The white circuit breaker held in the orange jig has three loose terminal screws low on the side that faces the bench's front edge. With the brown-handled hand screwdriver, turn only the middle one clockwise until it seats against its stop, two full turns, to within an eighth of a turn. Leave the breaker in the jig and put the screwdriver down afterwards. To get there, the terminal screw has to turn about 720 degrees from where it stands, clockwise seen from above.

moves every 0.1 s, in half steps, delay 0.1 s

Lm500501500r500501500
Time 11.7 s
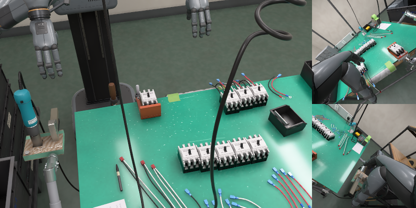C545 R416663463500600500522500402096t517487622i529606624m506607625r482607621e340662518 L531664516500600500478500598096t517513622i529394623m506393625r482393621e539672609

L485504495t500495502i499506501m500506500r501506500
L462510488t500489502i499511501m500512500r501511500
L434518482497500499500i499511501m500512500r501512500
L414522474t500489500i499512500m500512500r501512500
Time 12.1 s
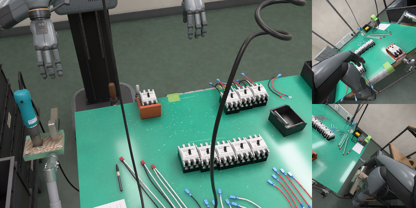C545 R416663463500600500522500402096t517487622i529606624m506607625r482607621e341662518 L526665515500600500478500598086t517505624i528403625m506402625r483402621e539672608

L404526469t500490500i499512500m500512500r501512500
L404528469496500501500t500490500i499511500m500512500r501512500
L402530472t500489500i500504500m500506500r500505500
L404530471497502499500i500505500m500505500r500505500
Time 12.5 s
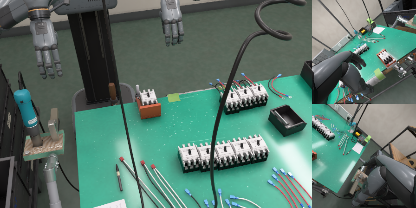C545 R416663463500600500522500402096t517487622i529606624m506607625r482607621e341662518 L508671509501600498478502598062t517494624i527416625m506415625r484415621e539671602

L406530470497502499500t500498500m500502500
L404532471496500501500t500488499i499510499m500506499r500503500
L407536472496500501500t500501500i500501500m500501500
L407538472t500489498i500505499m500504499
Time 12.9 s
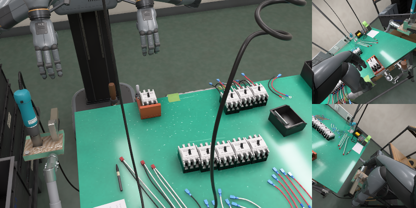C545 R416663463500600500522500402096t517487622i529606624m506607625r482607621e341662518 L484678502501600496478504598043t517483624i526424624m506422624r484420621e535672588

L409542472496500499500t500503500i500497500m500499500
L411544473
L414552474
L419558476498502501500
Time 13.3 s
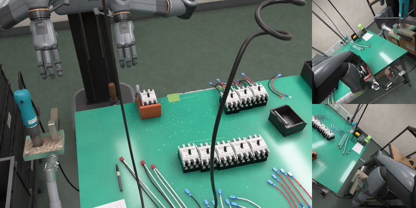C545 R416663463500600500522500402096t517487622i529606624m506607625r482607621e341662518 L467687496502600494478506597044t517483623i526423624m506422624r485421621e527677574

L436560481496502501500
L462552488
L483538495498500501500
L496520499
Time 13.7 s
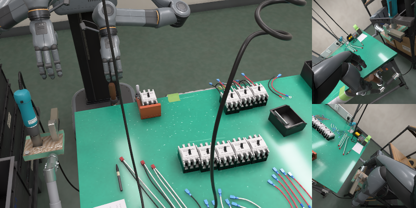C545 R416663462500600500522500402096t517487622i529606624m506607625r482607621e341662518 L453700492502600493479507597047t517485624i526422624m506421624r485421621e519682568

hold
hold
L500502500t500499500
L502520495t500495500i500504500m500504500r500505500
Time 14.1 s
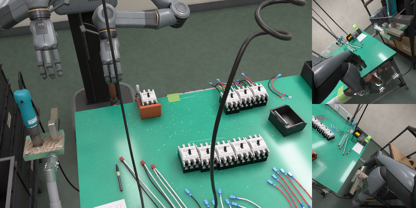C545 R416663463500600500522500402096t517487622i529606624m506607625r482607621e341662518 L452701492502600492479508597047t517485624i526422624m506421624r485421621e518683568

L504538492
L502550493t500495500i500505500m500504500r500505500
L502554495t500496500i500504500m500504500r500505500e502510512
L501542497t500496500i500504500m500504500r500505500
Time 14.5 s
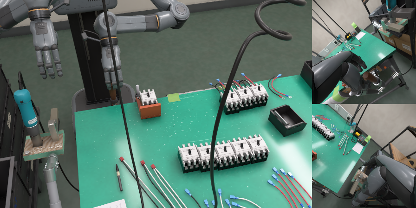C545 R416663463500600500522500402096t517487622i529606624m506607625r482607621e341662518 L453710490502600492479508597037t517480624i526427624m506426624r485426621e518686570

L501526497t500496500i500504500m500504500r500505500
L498514501t500496500i500504500m500504500r500505500
Lt500496500i500504500m500504500r500505500
L500500500t500496500i500504500m500504500r500505500
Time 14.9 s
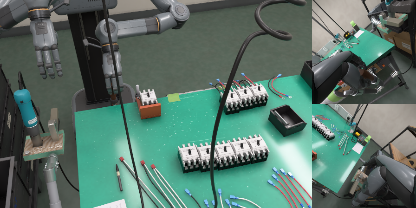C545 R416663463500600500522500402096t517487622i529606624m506607625r482607621e341662518 L453715490502600492479508597027t517475624i525432624m506431624r486433621e518687572

Lt500496500i500504500m500504500r500505500
Lt500496500i500504500m500504500r500505500
Lt500498500i500499500m500504500r500506500
Lt500501500i500499500m500504501r500506500
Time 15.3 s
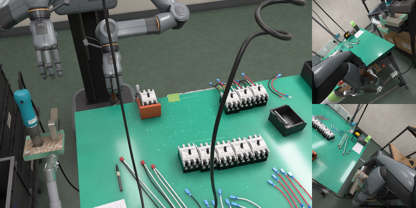C545 R416663463500600500522500402096t517487622i529606624m506607625r482607621e341662518 L453715490502600492479508597020t517472624i525435625m506435624r486438621e518687572

Lt500492498i500504499m500501500r500501500
Lt502480494i499511497m500503498
Lt502478493i499512497m500504497
Lt503479493i499513496m500506497
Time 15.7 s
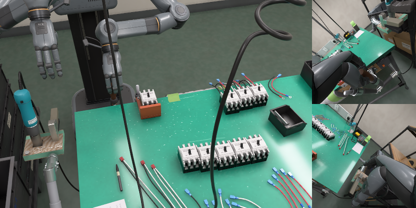C545 R416663463500600500522500402096t517487622i529606624m506607625r482607621e341662518 L453715490502600492479508597017t516469623i525435624m506436625r486441621e518687572

Lt503479493i499514496m500507497
L500496500t504478492m500508497
L501476502
L499450504i499514495
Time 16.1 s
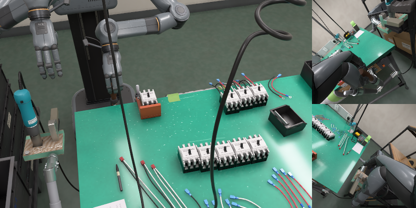C545 R416663463500600500522500402096t517487622i529606624m506607625r482607621e341662518 L453715490502600492479508597016t516468623i525435625m506436624r486441621e518687572

L498422507
L496402508t505477492i499515495
L497394510t505474490i499517494m500509496e497460467
L499392509t506471488i498519493m500510496e493458464
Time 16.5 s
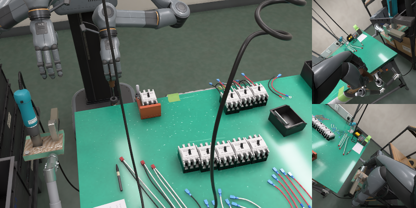C545 R416663463500600500522500402096t517487622i529606624m506607625r482607621e341662518 L453697491501600492479508597016t516468623i525436625m506436624r486441621e518683568

L508396504504500501500t506470487m500511496e493456464
L519404495509500501500e504442471
L541416485511500500500e525416487
L561432476511498500500e536418504
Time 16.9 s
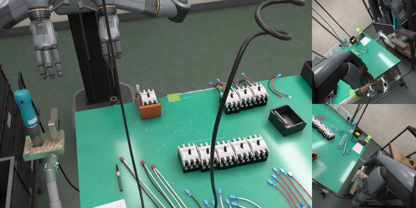C545 R416662463500600500522500402096t517487622i529606624m506607625r482607621e341662518 L455676491501600496479504598015t516468623i525436625m506436624r486441621e518672561

L578448467505484502500e528448511
L584468463501470502500e514474508
L587482460500464500500e508484505
L586492460500462500500e505486502
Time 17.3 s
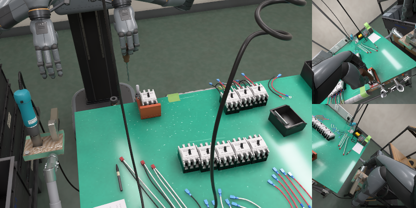C545 R416662463500600500522500402096t517487622i529606624m506607625r482607621e341662518 L472666484500600500465500594015t516468623i525436625m506436625r486441621e523660562

L573502467499462498500e502488499
L556508478499458498500e501476496
L530506489500436500500e491450482
L509500497500412500500e477422466
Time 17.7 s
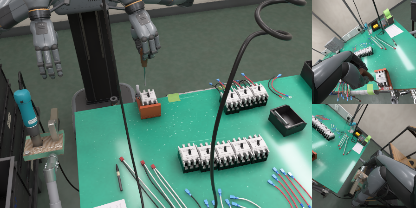C545 R416663463500600500522500402096t517487622i529606624m506607625r482607621e341662518 L487667478500600501437499577015t516467623i525436625m506436625r486441621e524656562

Re498500501 L497500499499402498500e464386464
L497500499499400498500e450360469
L503498501499398498500e431360474
L503496501499400498500e416386473
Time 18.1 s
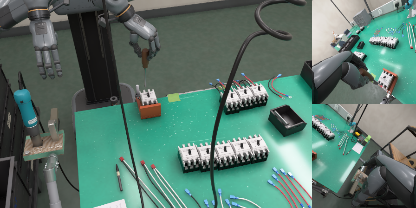C545 R416663462500600500522500402096t517487622i529606624m506607625r482607621e340662518 L487667477500600501401500516015t516467623i525436625m506436625r486441621e517634555

L503492501497430499500e434428482
L500494500498466501500e468468493
L501500502500488500500t507471488i498520493m500511495
hold
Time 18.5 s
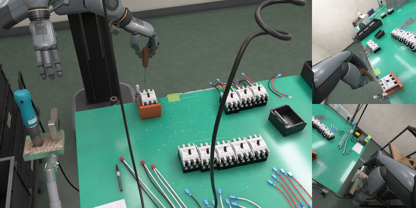C545 R416663462500600500522500402096t517487622i529606624m506607625r482607621e340662518 L487666477500600500404500472015t516467623i525436625m506436625r486441621e504617552

hold
hold
L500498500t505476491i499517494m500509496
Lt505480493i499515495m500508497
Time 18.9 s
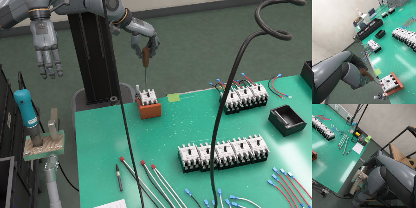C545 R416663463500600500522500402096t517487622i529606624m506607625r482607621e340662518 L487666478500600500404500472015t517468623i525435625m506436624r486441621e504617551

L502504499
L502516495e495498498
L502526493e490494497
L501532496e491492499
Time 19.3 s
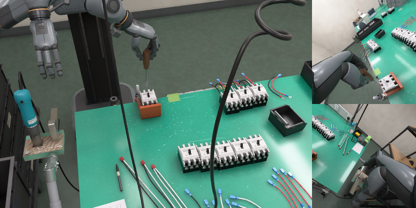C545 R416663463500600500522500402096t517487622i529606624m506607625r482607621e340662518 L488669477500600500404500472016t518468623i525435625m506437624r486441621e503617551

L500534500e494494500
L501528502e496494499
L501516502t503479493e496494499
L498508501e494492500
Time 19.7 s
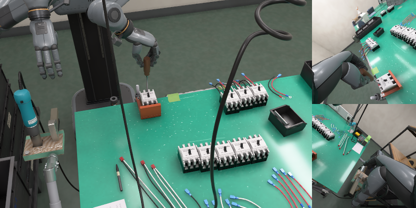C545 R416662462500600500522500402096t517487622i529606624m506607625r482607621e340662518 L488675476501600500404500472016t518468623i525435625m506437624r486441621e502615551

L498504501e494492500
L500500500e496494501
hold
hold
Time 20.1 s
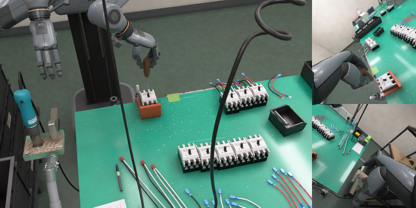C545 R416663463500600500522500402096t517487622i529606624m506607625r482607621e340662518 L488676476501600500404501472016t518469623i525436625m506437624r486441621e501614551

hold
L500500500
L499502498e491492499
L499504498e489490500
L500504500e491492499
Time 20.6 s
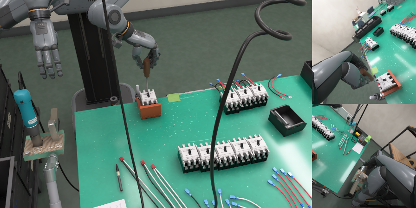C545 R416663463500600500522500402096t517487622i529606624m506607625r482607621e340662518 L488677476500600500404500472016t518469623i525436625m506437624r486441621e500613551

L500508500e496496499
L500512500
Lt502479493
Lt503476491i499517494
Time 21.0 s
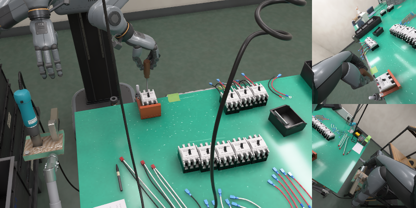C545 R416662463500600500522500402096t517487622i529606624m506607625r482607621e340662518 L488678476501600500404500472016t518469623i525436625m506437624r486441621e499612551

Lt503473489i498518493m500509496
L500508500t504470487i498520492m500510495
L500506500
L500500500
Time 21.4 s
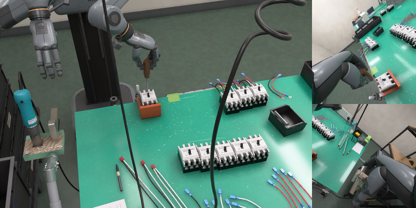C545 R416663463500600500522500402096t517487622i529606624m506607625r482607621e340662518 L488678476501600500404500472015t516468623i525436624m506436624r486441621e499612551

L500494500
L498494501
hold
L499500503
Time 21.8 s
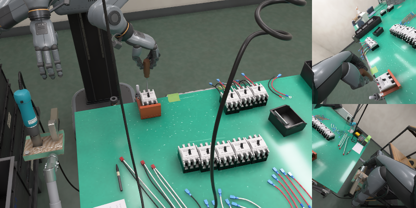C545 R416663462500600500522500402096t517487622i529606624m506607625r482607621e340662518 L487677476500600500404500472015t516468623i525436624m506436624r486441621e499612551

L499504503
L500506500
L500508500
hold
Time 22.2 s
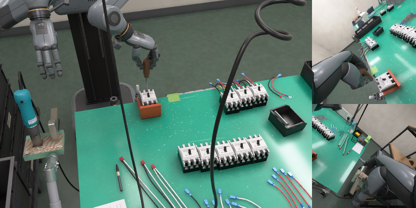C545 R416663463500600500522500402096t517487622i529606624m506607625r482607621e340662518 L487678476501600500404500472015t516468623i525436624m506436624r486441621e499612551

Lt507471488
hold
hold
L500500500
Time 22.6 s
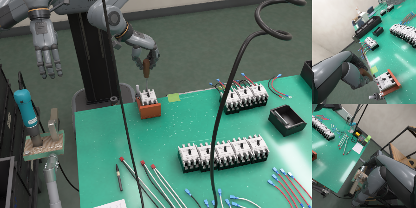C545 R416662463500600500522500402096t517487622i529606624m506607625r482607621e340662518 L487678476501600500404500472015t517468623i525436624m506436624r486441621e499612551

L500494500
Lt506474489i498518493m500510496
L501496497t505480493i499515495m500508497
L500500500
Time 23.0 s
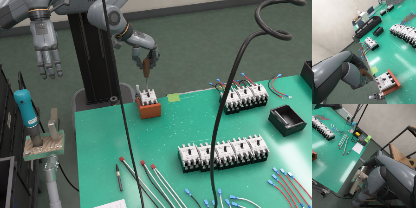C545 R416663462500600500522500402096t517487622i529606624m506607625r482607621e340662518 L487677476500600500404500472015t517468623i525436624m506436624r486441621e499612551

L500504500
L500506500
L500508500
hold
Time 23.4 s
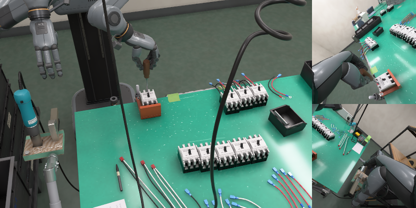C545 R416663463500600500522500402096t517487622i529606624m506607625r482607621e340662518 L487678476501600500404500472016t518469623i525436624m506437624r486441621e499613551

Lt504476491i499517494m500508497
Lt504473489i498518493
Lt504470487i498520492m500510496
hold
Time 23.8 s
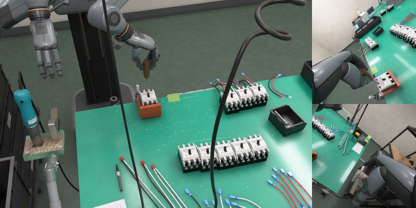C545 R416662463500600500522500402096t517487622i529606624m506607625r482607621e340662518 L487678476501600500404500472015t517468623i525436624m506437624r486441621e499613551

L500500500t505470488
L500494500
hold
L497496499
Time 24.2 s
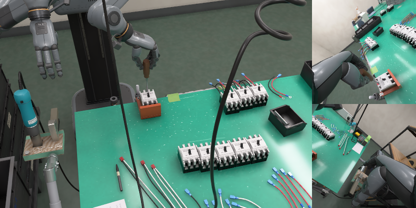C545 R416663462500600500522500402096t517487622i529606624m506607625r482607621e340662518 L487677476500600500404500472015t517468623i525436624m506437624r486441621e499613551

L498500501
L498504501
L500506500
L500508500
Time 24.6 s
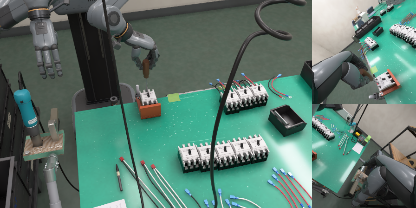C545 R416662463500600500522500402096t517487622i529606624m506607625r482607621e340662518 L487678476500600500404500472015t517468623i525436624m506437624r486441621e499613550

hold
hold
hold
L502506499501506502500
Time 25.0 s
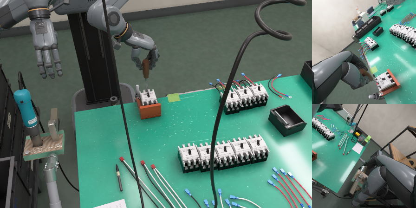C545 R416662463500600500522500402096t517487622i529606624m506607625r482607621e340662518 L487678476501600500404500472015t517468623i525436624m506437624r486441621e499613550

L500508500501542502500
L499508503500582500500
L500508506500602500500
L499508503503606501500
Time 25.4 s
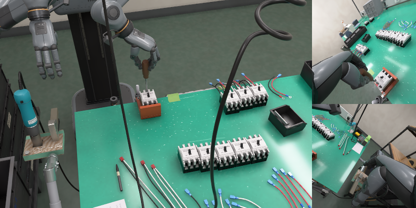C545 R415663463500600500522500402096t517487622i529606624m506607625r482607621e340662518 L486678476500600499401500512015t517468623i525436624m506437624r486441621e505611555

L499508503503606501500
L498510505500606500500
L498510505500606500500
L502510506501606502500
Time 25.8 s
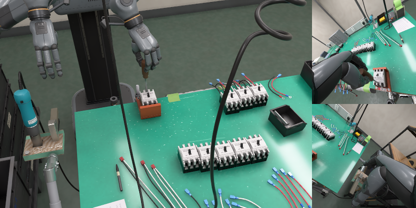C545 R416662463500600500522500402096t517487622i529606624m506607625r482607621e340662518 L486678476500600500438500579015t517468623i525436624m506437624r486441621e520612569

L504510505501604502500
L505510502501606502500
L503510503500606500500
L504510501500606500500
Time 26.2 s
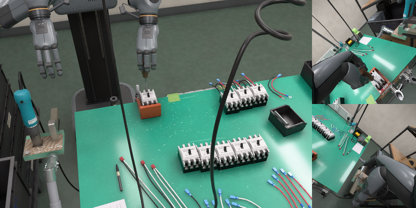C545 R416662463500600500522500402096t517487622i529606624m506607625r482607621e340662518 L486678477500600501511499599015t517468623i525436624m506437624r486441621e530617580

L506510500500604500500
L506510498501606502500
L504510501501608502500
L504510499501606502500t507470488
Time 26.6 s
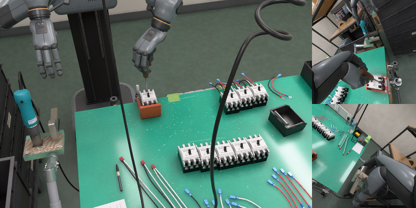C545 R416662463500600500522500402096t517487622i529606624m506607625r482607621e340662518 L487678477501600500577499563015t517468623i525436624m506437624r486441621e531622577

L504510499501594502500
L502510499501556502500
hold
hold
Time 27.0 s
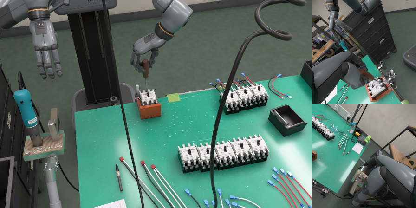C545 R416663462500600500522500402096t517487622i529606624m506607625r482607621e340662518 L487678477499600499599501515015t518468623i525436624m506437624r486441621e525630565

L503510501
L502504499
L501490497
L500480500500488500500t504470487
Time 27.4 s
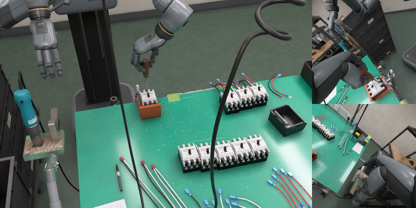C545 R416662463500600500522500402096t517487622i529606624m506607625r482607621e340662518 L488678478500600500599500515015t518468623i525436624m506437624r486441621e525630564

L498482501499448498500t503474490i499518494m500508497e523468545
L499492504499414498500t503480493i499515495m500507497
L499496504500406500500t504477492i499516495
L499498504499408503500t505473489i498519493m500509496e517458560
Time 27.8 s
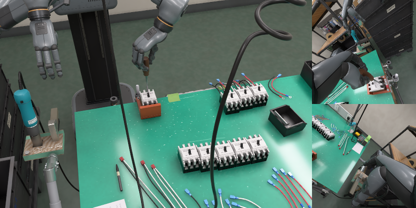C545 R416662463500600500522500402096t517487622i529606624m506607625r482607621e340662518 L488675478501600500583499556016t517469623i525436624m506437624r486441621e529625572

L498502501498412501500t505470487i498520492
L497502499500414500500
L496500499500416500500m500510496
L499498503498414501500
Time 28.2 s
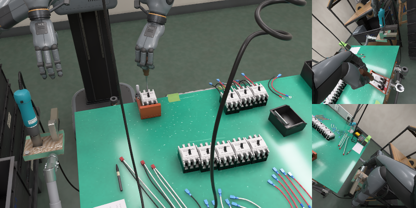C545 R416663463500600501522500402096t517487622i529606624m506607625r482607621e340662518 L487675477500600501532499595015t517468623i525436624m506437624r486441621e531618582

L499500503498412501500e484482487
L497500499500406500500
L499500498500400500500
L497500499499394498500e448478434
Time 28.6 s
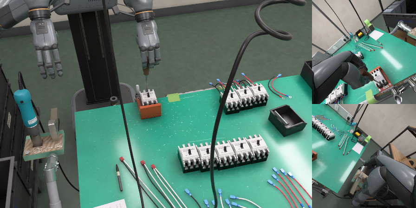C545 R416662463500600500522500402096t517487622i529606624m506607625r482607621e340662518 L487675478499600500474500597015t517468623i525436624m506437624r486441621e528614579

R500500500 L496498495501394497500
L499498496502394499500
L499500498502394499500e423488430
L499500498502394499500
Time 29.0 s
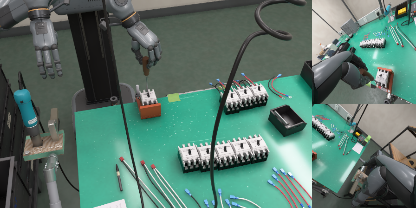C545 R416662463500600500522500402096t517487622i529606624m506607625r482607621e340662518 L487675477500600500413500550015t517468623i525436624m506437624r486441621e516611565

L499498503500398500500e425504440
L496502501502424499500
L498502501502452499500e458502473
L499504503500476500500
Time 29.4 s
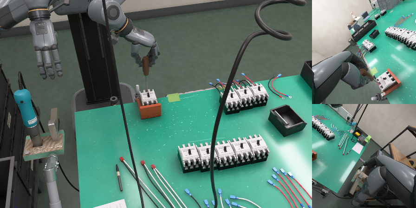C545 R416663462500600500522500402096t517487622i529606624m506607625r482607621e341662518 L487675477500600500402500482015t517468623i525436624m506437624r486441621e501611553

L501504502500492500500e484490497
L501504502
hold
hold
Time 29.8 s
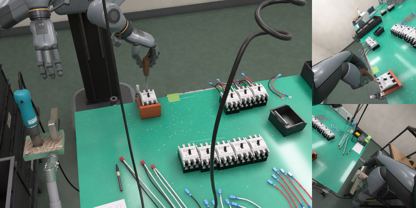C545 R416663463500600500522500402096t517487622i529606624m506607625r482607621e340662518 L487676477500600500404500472015t517468623i525436624m506437624r486441621e498610552

L500502500
hold
hold
L499500498t504471488
L501502496
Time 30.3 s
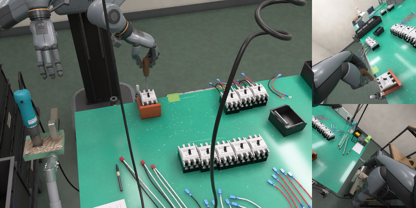C545 R416663463500600500522500402096t517487622i529606624m506607625r482607621e340662518 L487677477500600500404500472015t517468623i525436624m506437624r486441621e498610552

hold
L500504500
L501508502
L501510502
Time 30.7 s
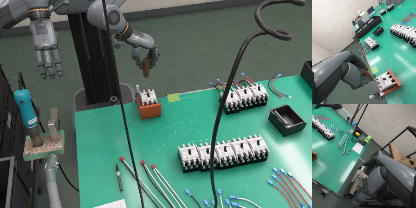C545 R416663463500600500522500402096t517487622i529606624m506607625r482607621e340662518 L487677476500600500404500472015t517468623i525436624m506437624r486441621e497610551

hold
L500506500
hold
hold
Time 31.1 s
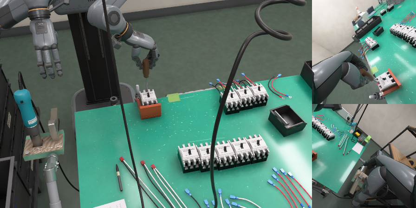C545 R416662463500600500522500402096t517487622i529606624m506607625r482607621e340662518 L487678477500600500404500472015t516468623i525436624m506437624r486441621e497611551

L501506502500506500500
L499506503500542500500
L501508502501582502500
L501508504501602502500
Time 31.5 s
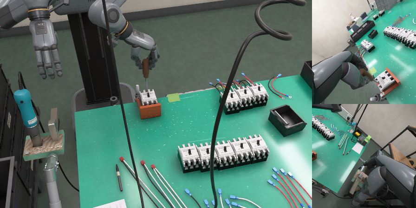C545 R416663463500600500522500402096t517487622i529606624m506607625r482607621e340662518 L487678476500600500400500493015t516468623i525436624m506437624r486441621e500610553

L499508504500606500500
L496508501502604499500
L498508501503606501500
L499510504501608502500
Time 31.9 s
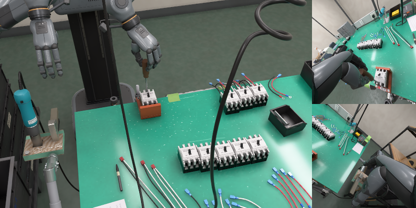C545 R416662463500600500522500402096t517487622i529606624m506607625r482607621e340662518 L486678477500600500424500565015t516468623i525436624m506437624r486441621e515609566

L499510504501606502500
L502508506501606502500
L503508503501604502500
L503510501500606500500
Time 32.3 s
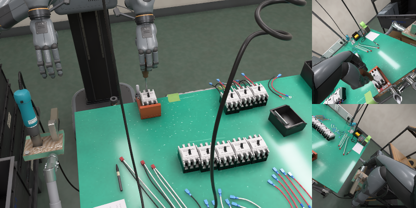C545 R416662463500600500522500402096t517487622i529606624m506607625r482607621e340662518 L486678477500600501482499598015t516468623i525436624m506437624r486441621e528614579

L504510499501604502500
L504510501501602502500t506471488m500511495
L503510501500606500500
L503510501500608500500
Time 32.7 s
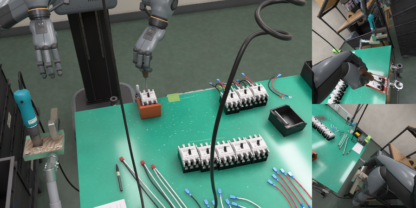C545 R416662463500600500522500402096t517487622i529606624m506607625r482607621e340662518 L487678478501600500564499577015t517468623i525436624m506437624r486441621e530619580

L503510501501606502500
L501508502501592502500
L499508498503554501500
L501508497503518501500
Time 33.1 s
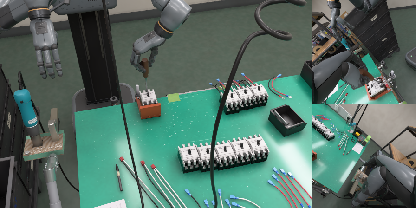C545 R416662463500600500522500402096t517487622i529606624m506607625r482607621e340662518 L487678478500600499598500518015t517468623i525436624m506437624r486441621e526628567

hold
hold
L503494501
L501482502500494500500e503486508
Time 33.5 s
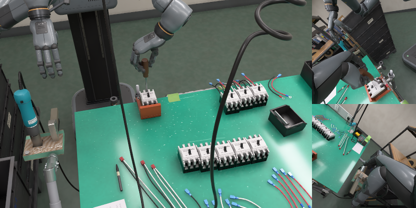C545 R416662463500600500522500402096t517487622i529606624m506607625r482607621e340662518 L487678478500600500599500515015t517468623i525436624m506437624r486441621e524629565

L497482499499456498500e519474536
L496490501499418498500e532464565
L498496505500400500500e531460574
L499498504499400503500e514448563
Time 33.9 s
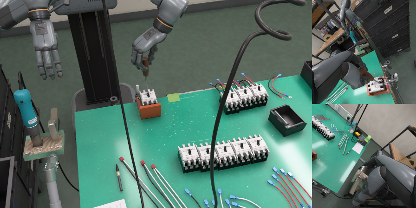C545 R416663462500600501522500402096t517487622i529606624m506607625r482607621e340662518 L487676478501600500585499552015t517468623i525436624m506437624r486441621e528624572

L497498499499408503500e492428548
L497498499498418501500e481432530
L497498499500420500500
L498500501500420500500
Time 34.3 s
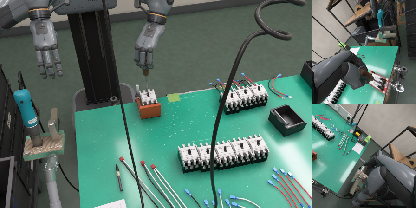C545 R416663462500600501522500402096t517487622i529606624m506607625r482607621e341662518 L487675478500600501534499594015t517468623i525436624m506437624r486441621e528611582

L497500499499420498500
L497500499499414498500
L499500498500404500500
L501500497498396501500
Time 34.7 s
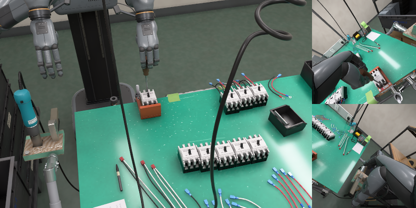C545 R416662463500600500522500402096t517487622i529606624m506607625r482607621e340662518 L487676478500600501472499596015t517468623i525436624m506437624r486441621e524606580

L499498496499394498500e436478436
L497498499499396498500
L501498497502396499500e424490432
L501500497502394499500
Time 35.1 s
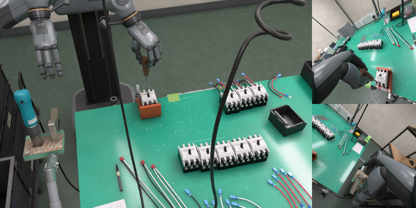C545 R416663463500600500522500402096t517487622i529606624m506607625r482607621e340662518 L487675477500600499412500548015t517468623i525436624m506437624r486441621e512603568

L500500500502396499500
L496502501502412499500e438520448
L497504503500440500500
L498504505500468500500
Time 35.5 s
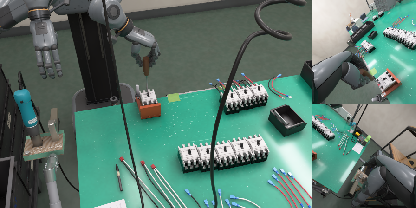C545 R416663462500600500522500402096t517487622i529606624m506607625r482607621e340662518 L487675477500600500402500481015t517468623i525436624m506437624r486441621e497605555

L501504504501488502500
hold
L502504499
hold
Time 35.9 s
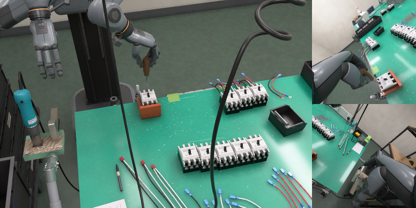C545 R416662463500600500522500402096t517487622i529606624m506607625r482607621e340662518 L487676477500600500404500472015t517468623i525436624m506437624r486441621e495606553

hold
hold
L499500498
L499502496
L499504498
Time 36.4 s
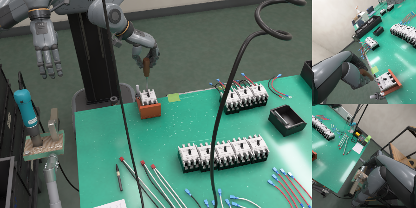C545 R416662463500600500522500402096t517487622i529606624m506607625r482607621e340662518 L487677477500600500404500472015t517468623i525436624m506437624r486441621e495607552

L500504500
L500506500
L500508500
hold
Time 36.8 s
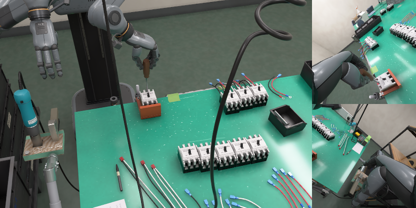C545 R416662463500600500522500402096t517487622i529606624m506607625r482607621e340662518 L487678476500600500404500472015t517468623i525436624m506437624r486441621e495607552

hold
L500506500
Lt504471488
L499506498502506499500
L497508499502542499500
L499508503500582500500
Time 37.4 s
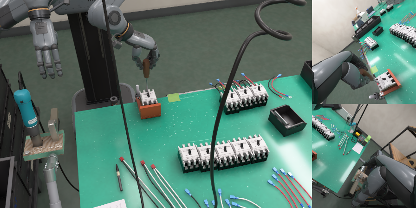C545 R416662463500600500522500402096t517487622i529606624m506607625r482607621e340662518 L487678476500600500403500474015t517468623i525436624m506437624r486441621e495607552

L502508506501600502500
L500508506501606502500
L498508505500606500500
L498508505500604500500
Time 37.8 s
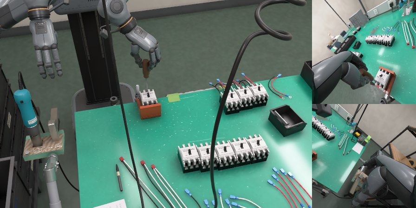C545 R416662463500600500522500402096t517487622i529606624m506607625r482607621e340662518 L487678477500600500409500541015t517468623i525436624m506437624r486441621e509604563

L499510504501606502500
L499510503503606501500
L503510503503606501500
L504510505501606502500
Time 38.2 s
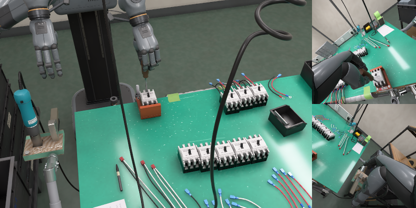C545 R416662463500600500522500402096t517487622i529606624m506607625r482607621e340662518 L486678477500600500454500589015t517468623i525436624m506437624r486441621e523609577

L505510502501606502500
L504510501501602504500
L503510501501602502500
L504510501500606500500
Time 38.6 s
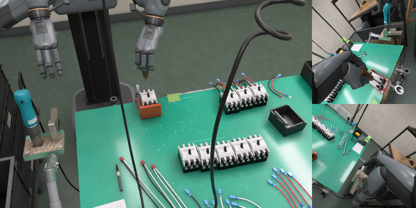C545 R416662463500600500522500402096t517487622i529606624m506607625r482607621e340662518 L487678478500600501538499592015t517468623i525437624m506437624r486441621e529614581

L504510501500610500500
L501510502500610500500
L502508499501596502500
L501508502501554502500
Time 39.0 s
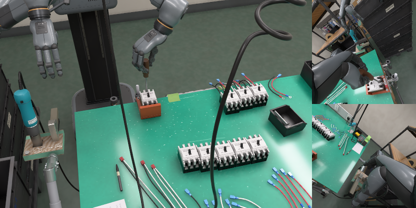C545 R416662463500600500522500402096t517487622i529606624m506607625r482607621e340662518 L487678478501600499593499538015t517468623i525437624m506437624r486441621e527624570

hold
L501508502502504499500
hold
hold
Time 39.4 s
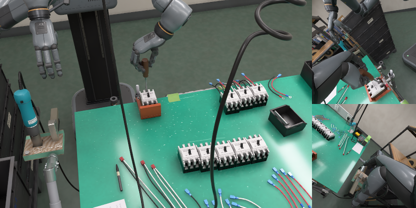C545 R416662463500600500522500402096t517487622i529606624m506607625r482607621e340662518 L487678478500600499599500514015t517468623i525437624m506437624r486441621e524627565

L501494497
L503482501500492500500e502486506
L500482500500456500500e518472538
L497492503499418498500e532464565
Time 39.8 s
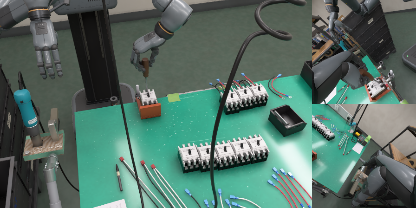C545 R416663462500600501522500402096t517487622i529606624m506607625r482607621e340662518 L488677478500600500599500517015t516468623i525437624m506437624r486441621e524626565

L498496505500404500500e529460573
L498498505498402501500
L498500501498410501500e503452548
L496500499498418501500
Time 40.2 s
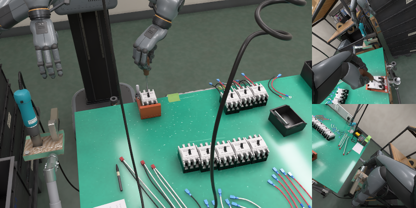C545 R416662463500600500522500402096t517487622i529606624m506607625r482607621e341662518 L488676478501600501568499574015t516468623i525437624m506437624r486441621e530618579

L495498498500422500500
L496500499500420500500
L499500503498418501500t506471489
L501500502498412501500
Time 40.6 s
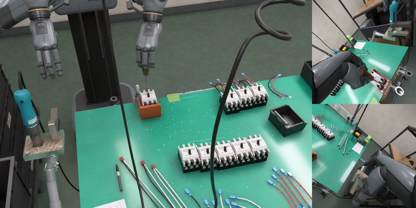C545 R416662463500600500522500402096t517487622i529606624m506607625r482607621e340662518 L487676478500600501513499599015t516468623i525437624m506437624r486441621e528611583

L499500496500402500500e463476456
L499500496500396500500
L497498497499394498500e437474433
L501500496502394499500
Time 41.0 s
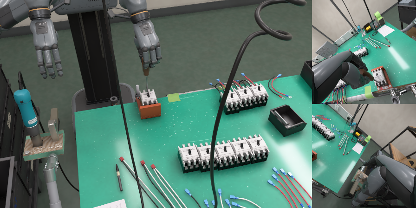C545 R416662463500600500522500402096t517487622i529606624m506607625r482607621e340662518 L487676478499600500454500589015t517469624i525437624m506437624r486441621e521607575

L501498496502394499500e423490428
L499500498502394499500
L500500500502394499500e417504436
L498502501502412499500
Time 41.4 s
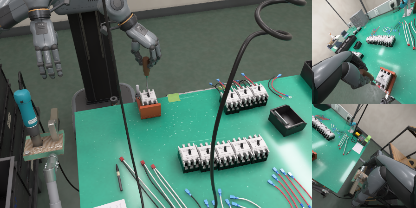C545 R416663463500600500522500402096t517487622i529606624m506607625r482607621e340662518 L487675477500600499402500521015t517469624i525437624m506437624r486441621e506605560

L496500499502440499500
L499504503500468500500
L501506504500488500500
hold
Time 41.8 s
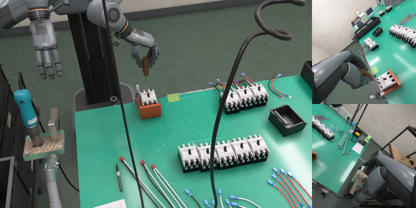C545 R416663462500600500522500402096t517487622i529606624m506607625r482607621e340662518 L487676477500600500403500474015t517469624i525437624m506437624r486441621e496607552

L499502503
L498502501
hold
hold
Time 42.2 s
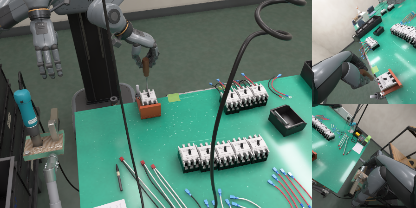C545 R416662463500600500522500402096t517487622i529606624m506607625r482607621e340662518 L487677477500600500404500472015t517469624i525437624m506437624r486441621e496607552

hold
L499500498
L497500497
L497502497
L499504498
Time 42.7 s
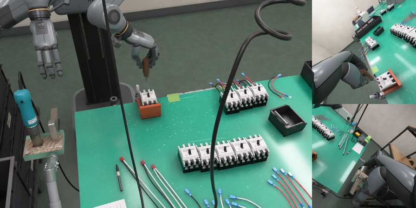C545 R416663463500600500522500402096t517487622i529606624m506607625r482607621e340662518 L487677477500600500404500472015t517469624i525437624m506437624r486441621e495608552

L500506500
L501508502
hold
L500506500
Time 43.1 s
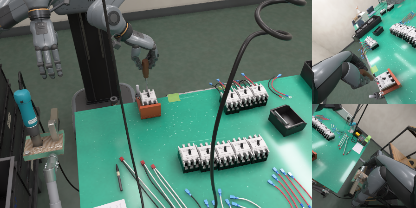C545 R416662463500600500522500402096t517487622i529606624m506607625r482607621e340662518 L487678476500600500404500472015t517469624i525437624m506437624r486441621e495608551

hold
L500506500
hold
L501500502
L500496500
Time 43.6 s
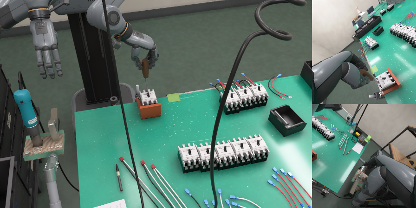C545 R416662463500600500522500402096t517487622i529606624m506607625r482607621e340662518 L486678477500600500404500472015t517469624i525437624m506437624r486441621e495608551

L500494500
L498496501
L498500501
L498504501
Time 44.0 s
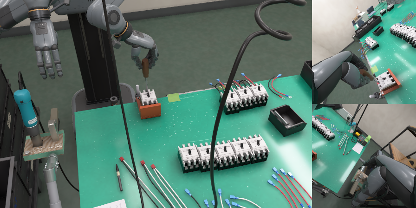C545 R416663462500600500522500402096t517487622i529606624m506607625r482607621e340662518 L486677477500600500404500472015t517469624i525437624m506437624r486441621e495608552

L500506500
L500508500
hold
hold
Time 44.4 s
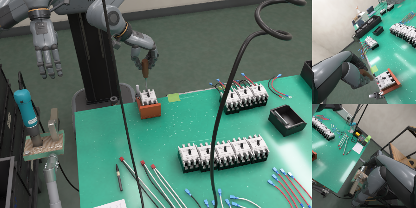C545 R416662463500600500522500402096t517487622i529606624m506607625r482607621e340662518 L486678476500600500404500472015t517469624i525437624m506437624r486441621e495608551

hold
L501508502500506500500
L501508502500540500500
L501508502500578500500
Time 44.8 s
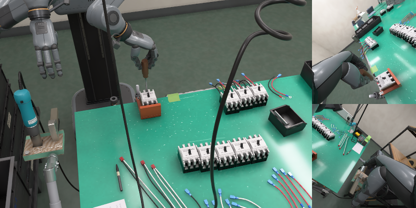C545 R416662463500600500522500402096t517487622i529606624m506607625r482607621e340662518 L486678477500600500404500474015t517469624i525437624m506437624r486441621e496608552

L501508502503596501500
L501508502503598501500
L501508504501598502500
L498508505500600500500
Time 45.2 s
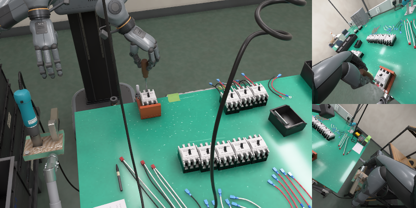C545 R416662463500600500522500402096t517487622i529606624m506607625r482607621e340662518 L486678477500600500407500536015t517469624i525437624m506437624r486441621e508605562

L499510504500600500500
L503510503501598502500
L504508505501600502500
L503508503501600502500
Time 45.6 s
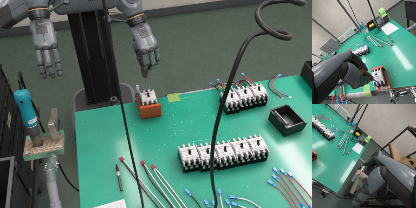C545 R416662463500600500522500402096t517487622i529606624m506607625r482607621e340662518 L486678477500600500455500589015t517469624i525437624m506437624r486441621e523609575

L504510501501598502500
L503510501500594500500
L503508503498578501500
L506508500499558503500
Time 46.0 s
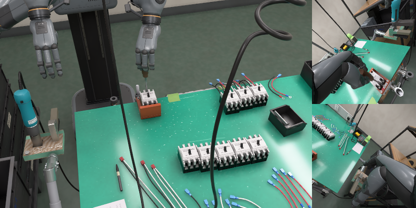C545 R416662463500600500522500402096t517487622i529606624m506607625r482607621e340662518 L486678478501600500526499597015t517469624i525437624m506437624r486441621e529614582

L506510498501550502500
L499510498502548499500
L500510500502548499500
L501510502500548500500t502470488m500509496
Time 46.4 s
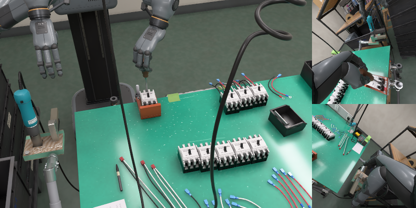C545 R416662463500600500522500402096t517487622i529606624m506607625r482607621e340662518 L487678478500600500562500579015t519469624i525436624m506438623r486441621e530618580

L504508501501536502500
L502510499503524501500
L500500500500496500500t499471488i498521492m500508496
hold
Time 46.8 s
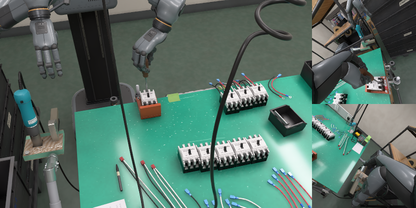C545 R416662463500600500522500402096t517487622i529606624m506607625r482607621e340662518 L487678478500600500580500560015t521469624i525436624m506438623r486441621e529622576

hold
hold
hold
L500484500
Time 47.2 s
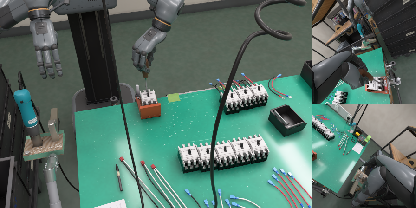C545 R416662463500600500522500402096t517487622i529606624m506607625r482607621e340662518 L487678478500600499577500564015t515468623i525437624m506436624r486441621e530621577

L500464500
L500442500
L494434502500498500500t507472488m500512495
L474454511498484501500e497474516
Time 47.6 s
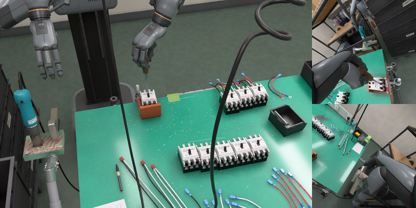C545 R416663462500600500522500402096t517487622i529606624m506607625r482607621e340662518 L487671478500600499577500564015t514468623i525437624m506436624r486441621e530620577

L454480519498470501500e500470528
L445496524498464501500
L442500523498462501500
L444506527496462501500
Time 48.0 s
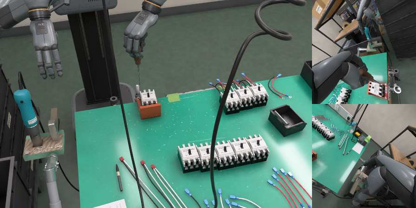C545 R416663463500600500522500402096t517487622i529606624m506607625r482607621e341662518 L479665481500600498564501577015t515468623i525437624m506436624r486441621e529614582

L444510527496462501500
L445514524497462503500
L447518524497464503500
L450526520499462503500
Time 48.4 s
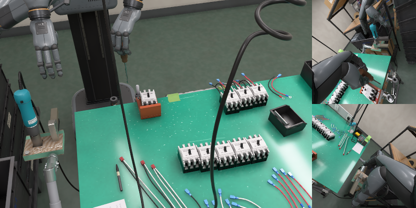C545 R416662463500600500522500402096t517487622i529606624m506607625r482607621e341662518 L468666486501600496542503590015t515468623i525437624m506437624r486441621e528611584

L449532518498462501500t507471488m500511495
L455538516498462501500
L461544516496462501500e477498461
L474550510497462503500e476502458
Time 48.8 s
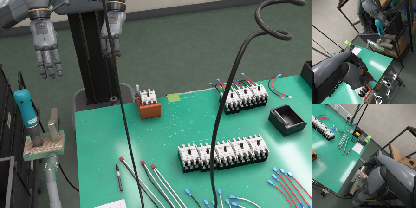C545 R416662463500600500522500402096t517487622i529606624m506607625r482607621e341662518 L456674491501600494512505599015t516468623i525437624m506437624r486441621e525610579

L481554507497462503500e475508454
L486550503498468501500
L494538502498476501500
L498522501498486501500
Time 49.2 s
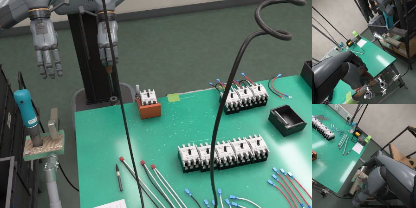C545 R416663463500600500522500402096t517487622i529606624m506607625r482607621e340662518 L451685492502600492485508599015t516468623i525437624m506437624r486441621e520611569

L500512500
hold
L501500502
hold
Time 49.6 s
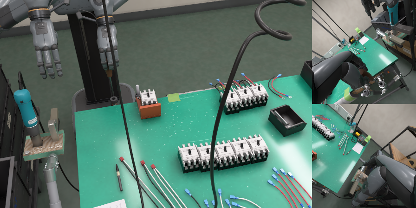C545 R416662463500600500522500402096t517487622i529606624m506607625r482607621e340662518 L451688492502600492479509597015t516468623i525437624m506437624r486441621e519613567

hold
L501502496
L499508492
L500522494
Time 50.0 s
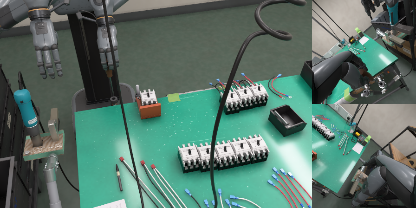C545 R416662463500600500522500402096t517487622i529606624m506607625r482607621e340662518 L451688492502600492479509597015t516468623i525437624m506437624r486441621e519613567

L501538496
L501564496
L502584493e491538469
L502584493
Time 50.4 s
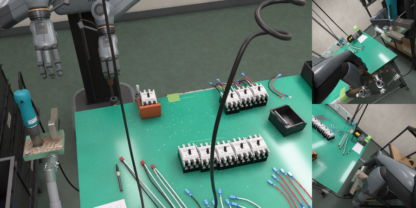C545 R416662463500600500522500402096t517487622i529606624m506607625r482607621e340662518 L451699490502600492479508597015t516468623i525437624m506437624r486441621e518618563

L501574496
L501552497t507471488
L502532499
L500514500
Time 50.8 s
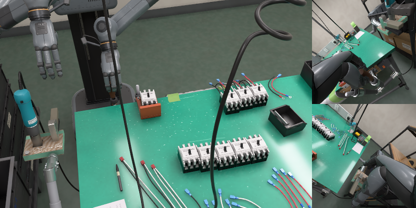C545 R416663462500600500522500402096t517487622i529606624m506607625r482607621e340662518 L451713489502600492479508597015t517468623i525437624m506437624r486441621e517626558

L500504500
hold
Lt505474490i499519493m500509497
Lt504483495i499513496m500506498
L499500498t501494499i500504499m500502499
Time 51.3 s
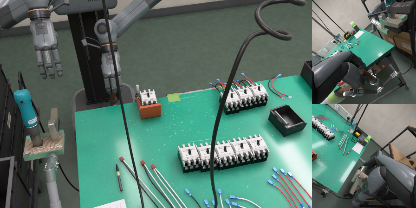C545 R416663463500600500522500402096t517487622i529606624m506607625r482607621e340662518 L452715489502600492479508597015t518469623i525437624m506437624r486441621e517627557

Lt499500500i500499500m500499500
Lt500500499m500498500r500498500
Lt500501500i500498500m500498500r500497500
L501496502t500502500i500498500m500498500r500497500
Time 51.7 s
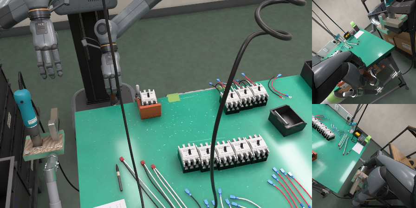C545 R416663463500600500522500402096t517487622i529606624m506607625r482607621e340662518 L451715489502600492479508597019t518471624i525435625m506436624r486440621e517628557

L501490502t500506500i501495500m500494500r499493500
L499474503t500511499i501489500m500488500r499491500
L498454505t500512500i501489500m500488501r499486500e500468513
L498428511t499508500i501493500m500493501e503452525
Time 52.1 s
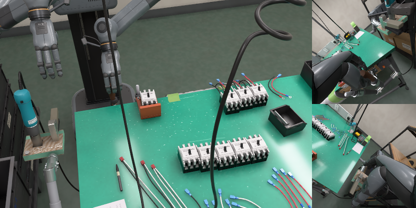C545 R416663463500600500522500402096t517487622i529606624m506607625r482607621e340662518 L451712489502600492479509597032t518477624i526428625m506429624r486433621e517626558

L496406518i500498500r499493500e509446535
L493402532e511448541
L490408542502500499500e509450543
L491428546e507462538
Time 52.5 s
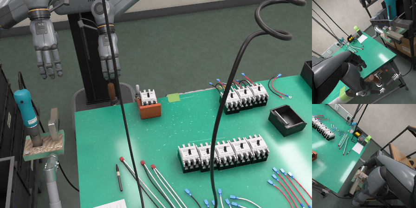C545 R416662463500600500522500402096t517487622i529606624m506607625r482607621e340662518 L450694493501600491479509597046t517485624i526422625m506422625r485422621e519615565

L492448541e507472531
L494474525
hold
hold
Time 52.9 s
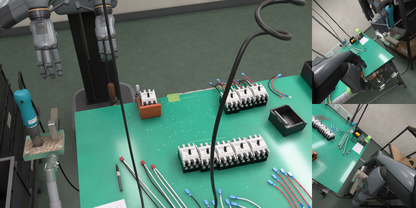C545 R416662463500600500522500402096t517487622i529606624m506607625r482607621e340662518 L449682502502600492480508598047t517485624i526422625m506422625r485422621e520609571

hold
hold
hold
hold
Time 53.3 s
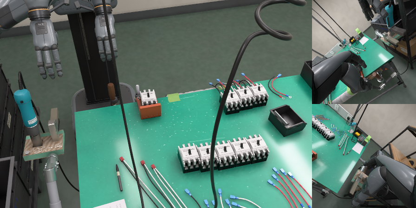C545 R416663463500600500522500402096t517487622i529606624m506607625r482607621e340662518 L449683501502600492479508598047t517485624i526422625m506422625r485422621e520609571

hold
hold
hold
L500498500
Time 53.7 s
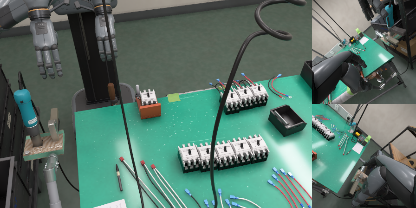C545 R416663463500600500522500402096t517487622i529606624m506607625r482607621e340662518 L449683501502600492479508598047t517485624i526422625m506422625r485422621e520609571

hold
hold
hold
hold
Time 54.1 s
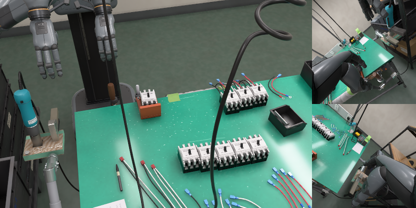C545 R416663463500600500522500402096t517487622i529606624m506607625r482607621e340662518 L449682501502600492479508598047t517485624i526422625m506422625r485422621e520609571

done
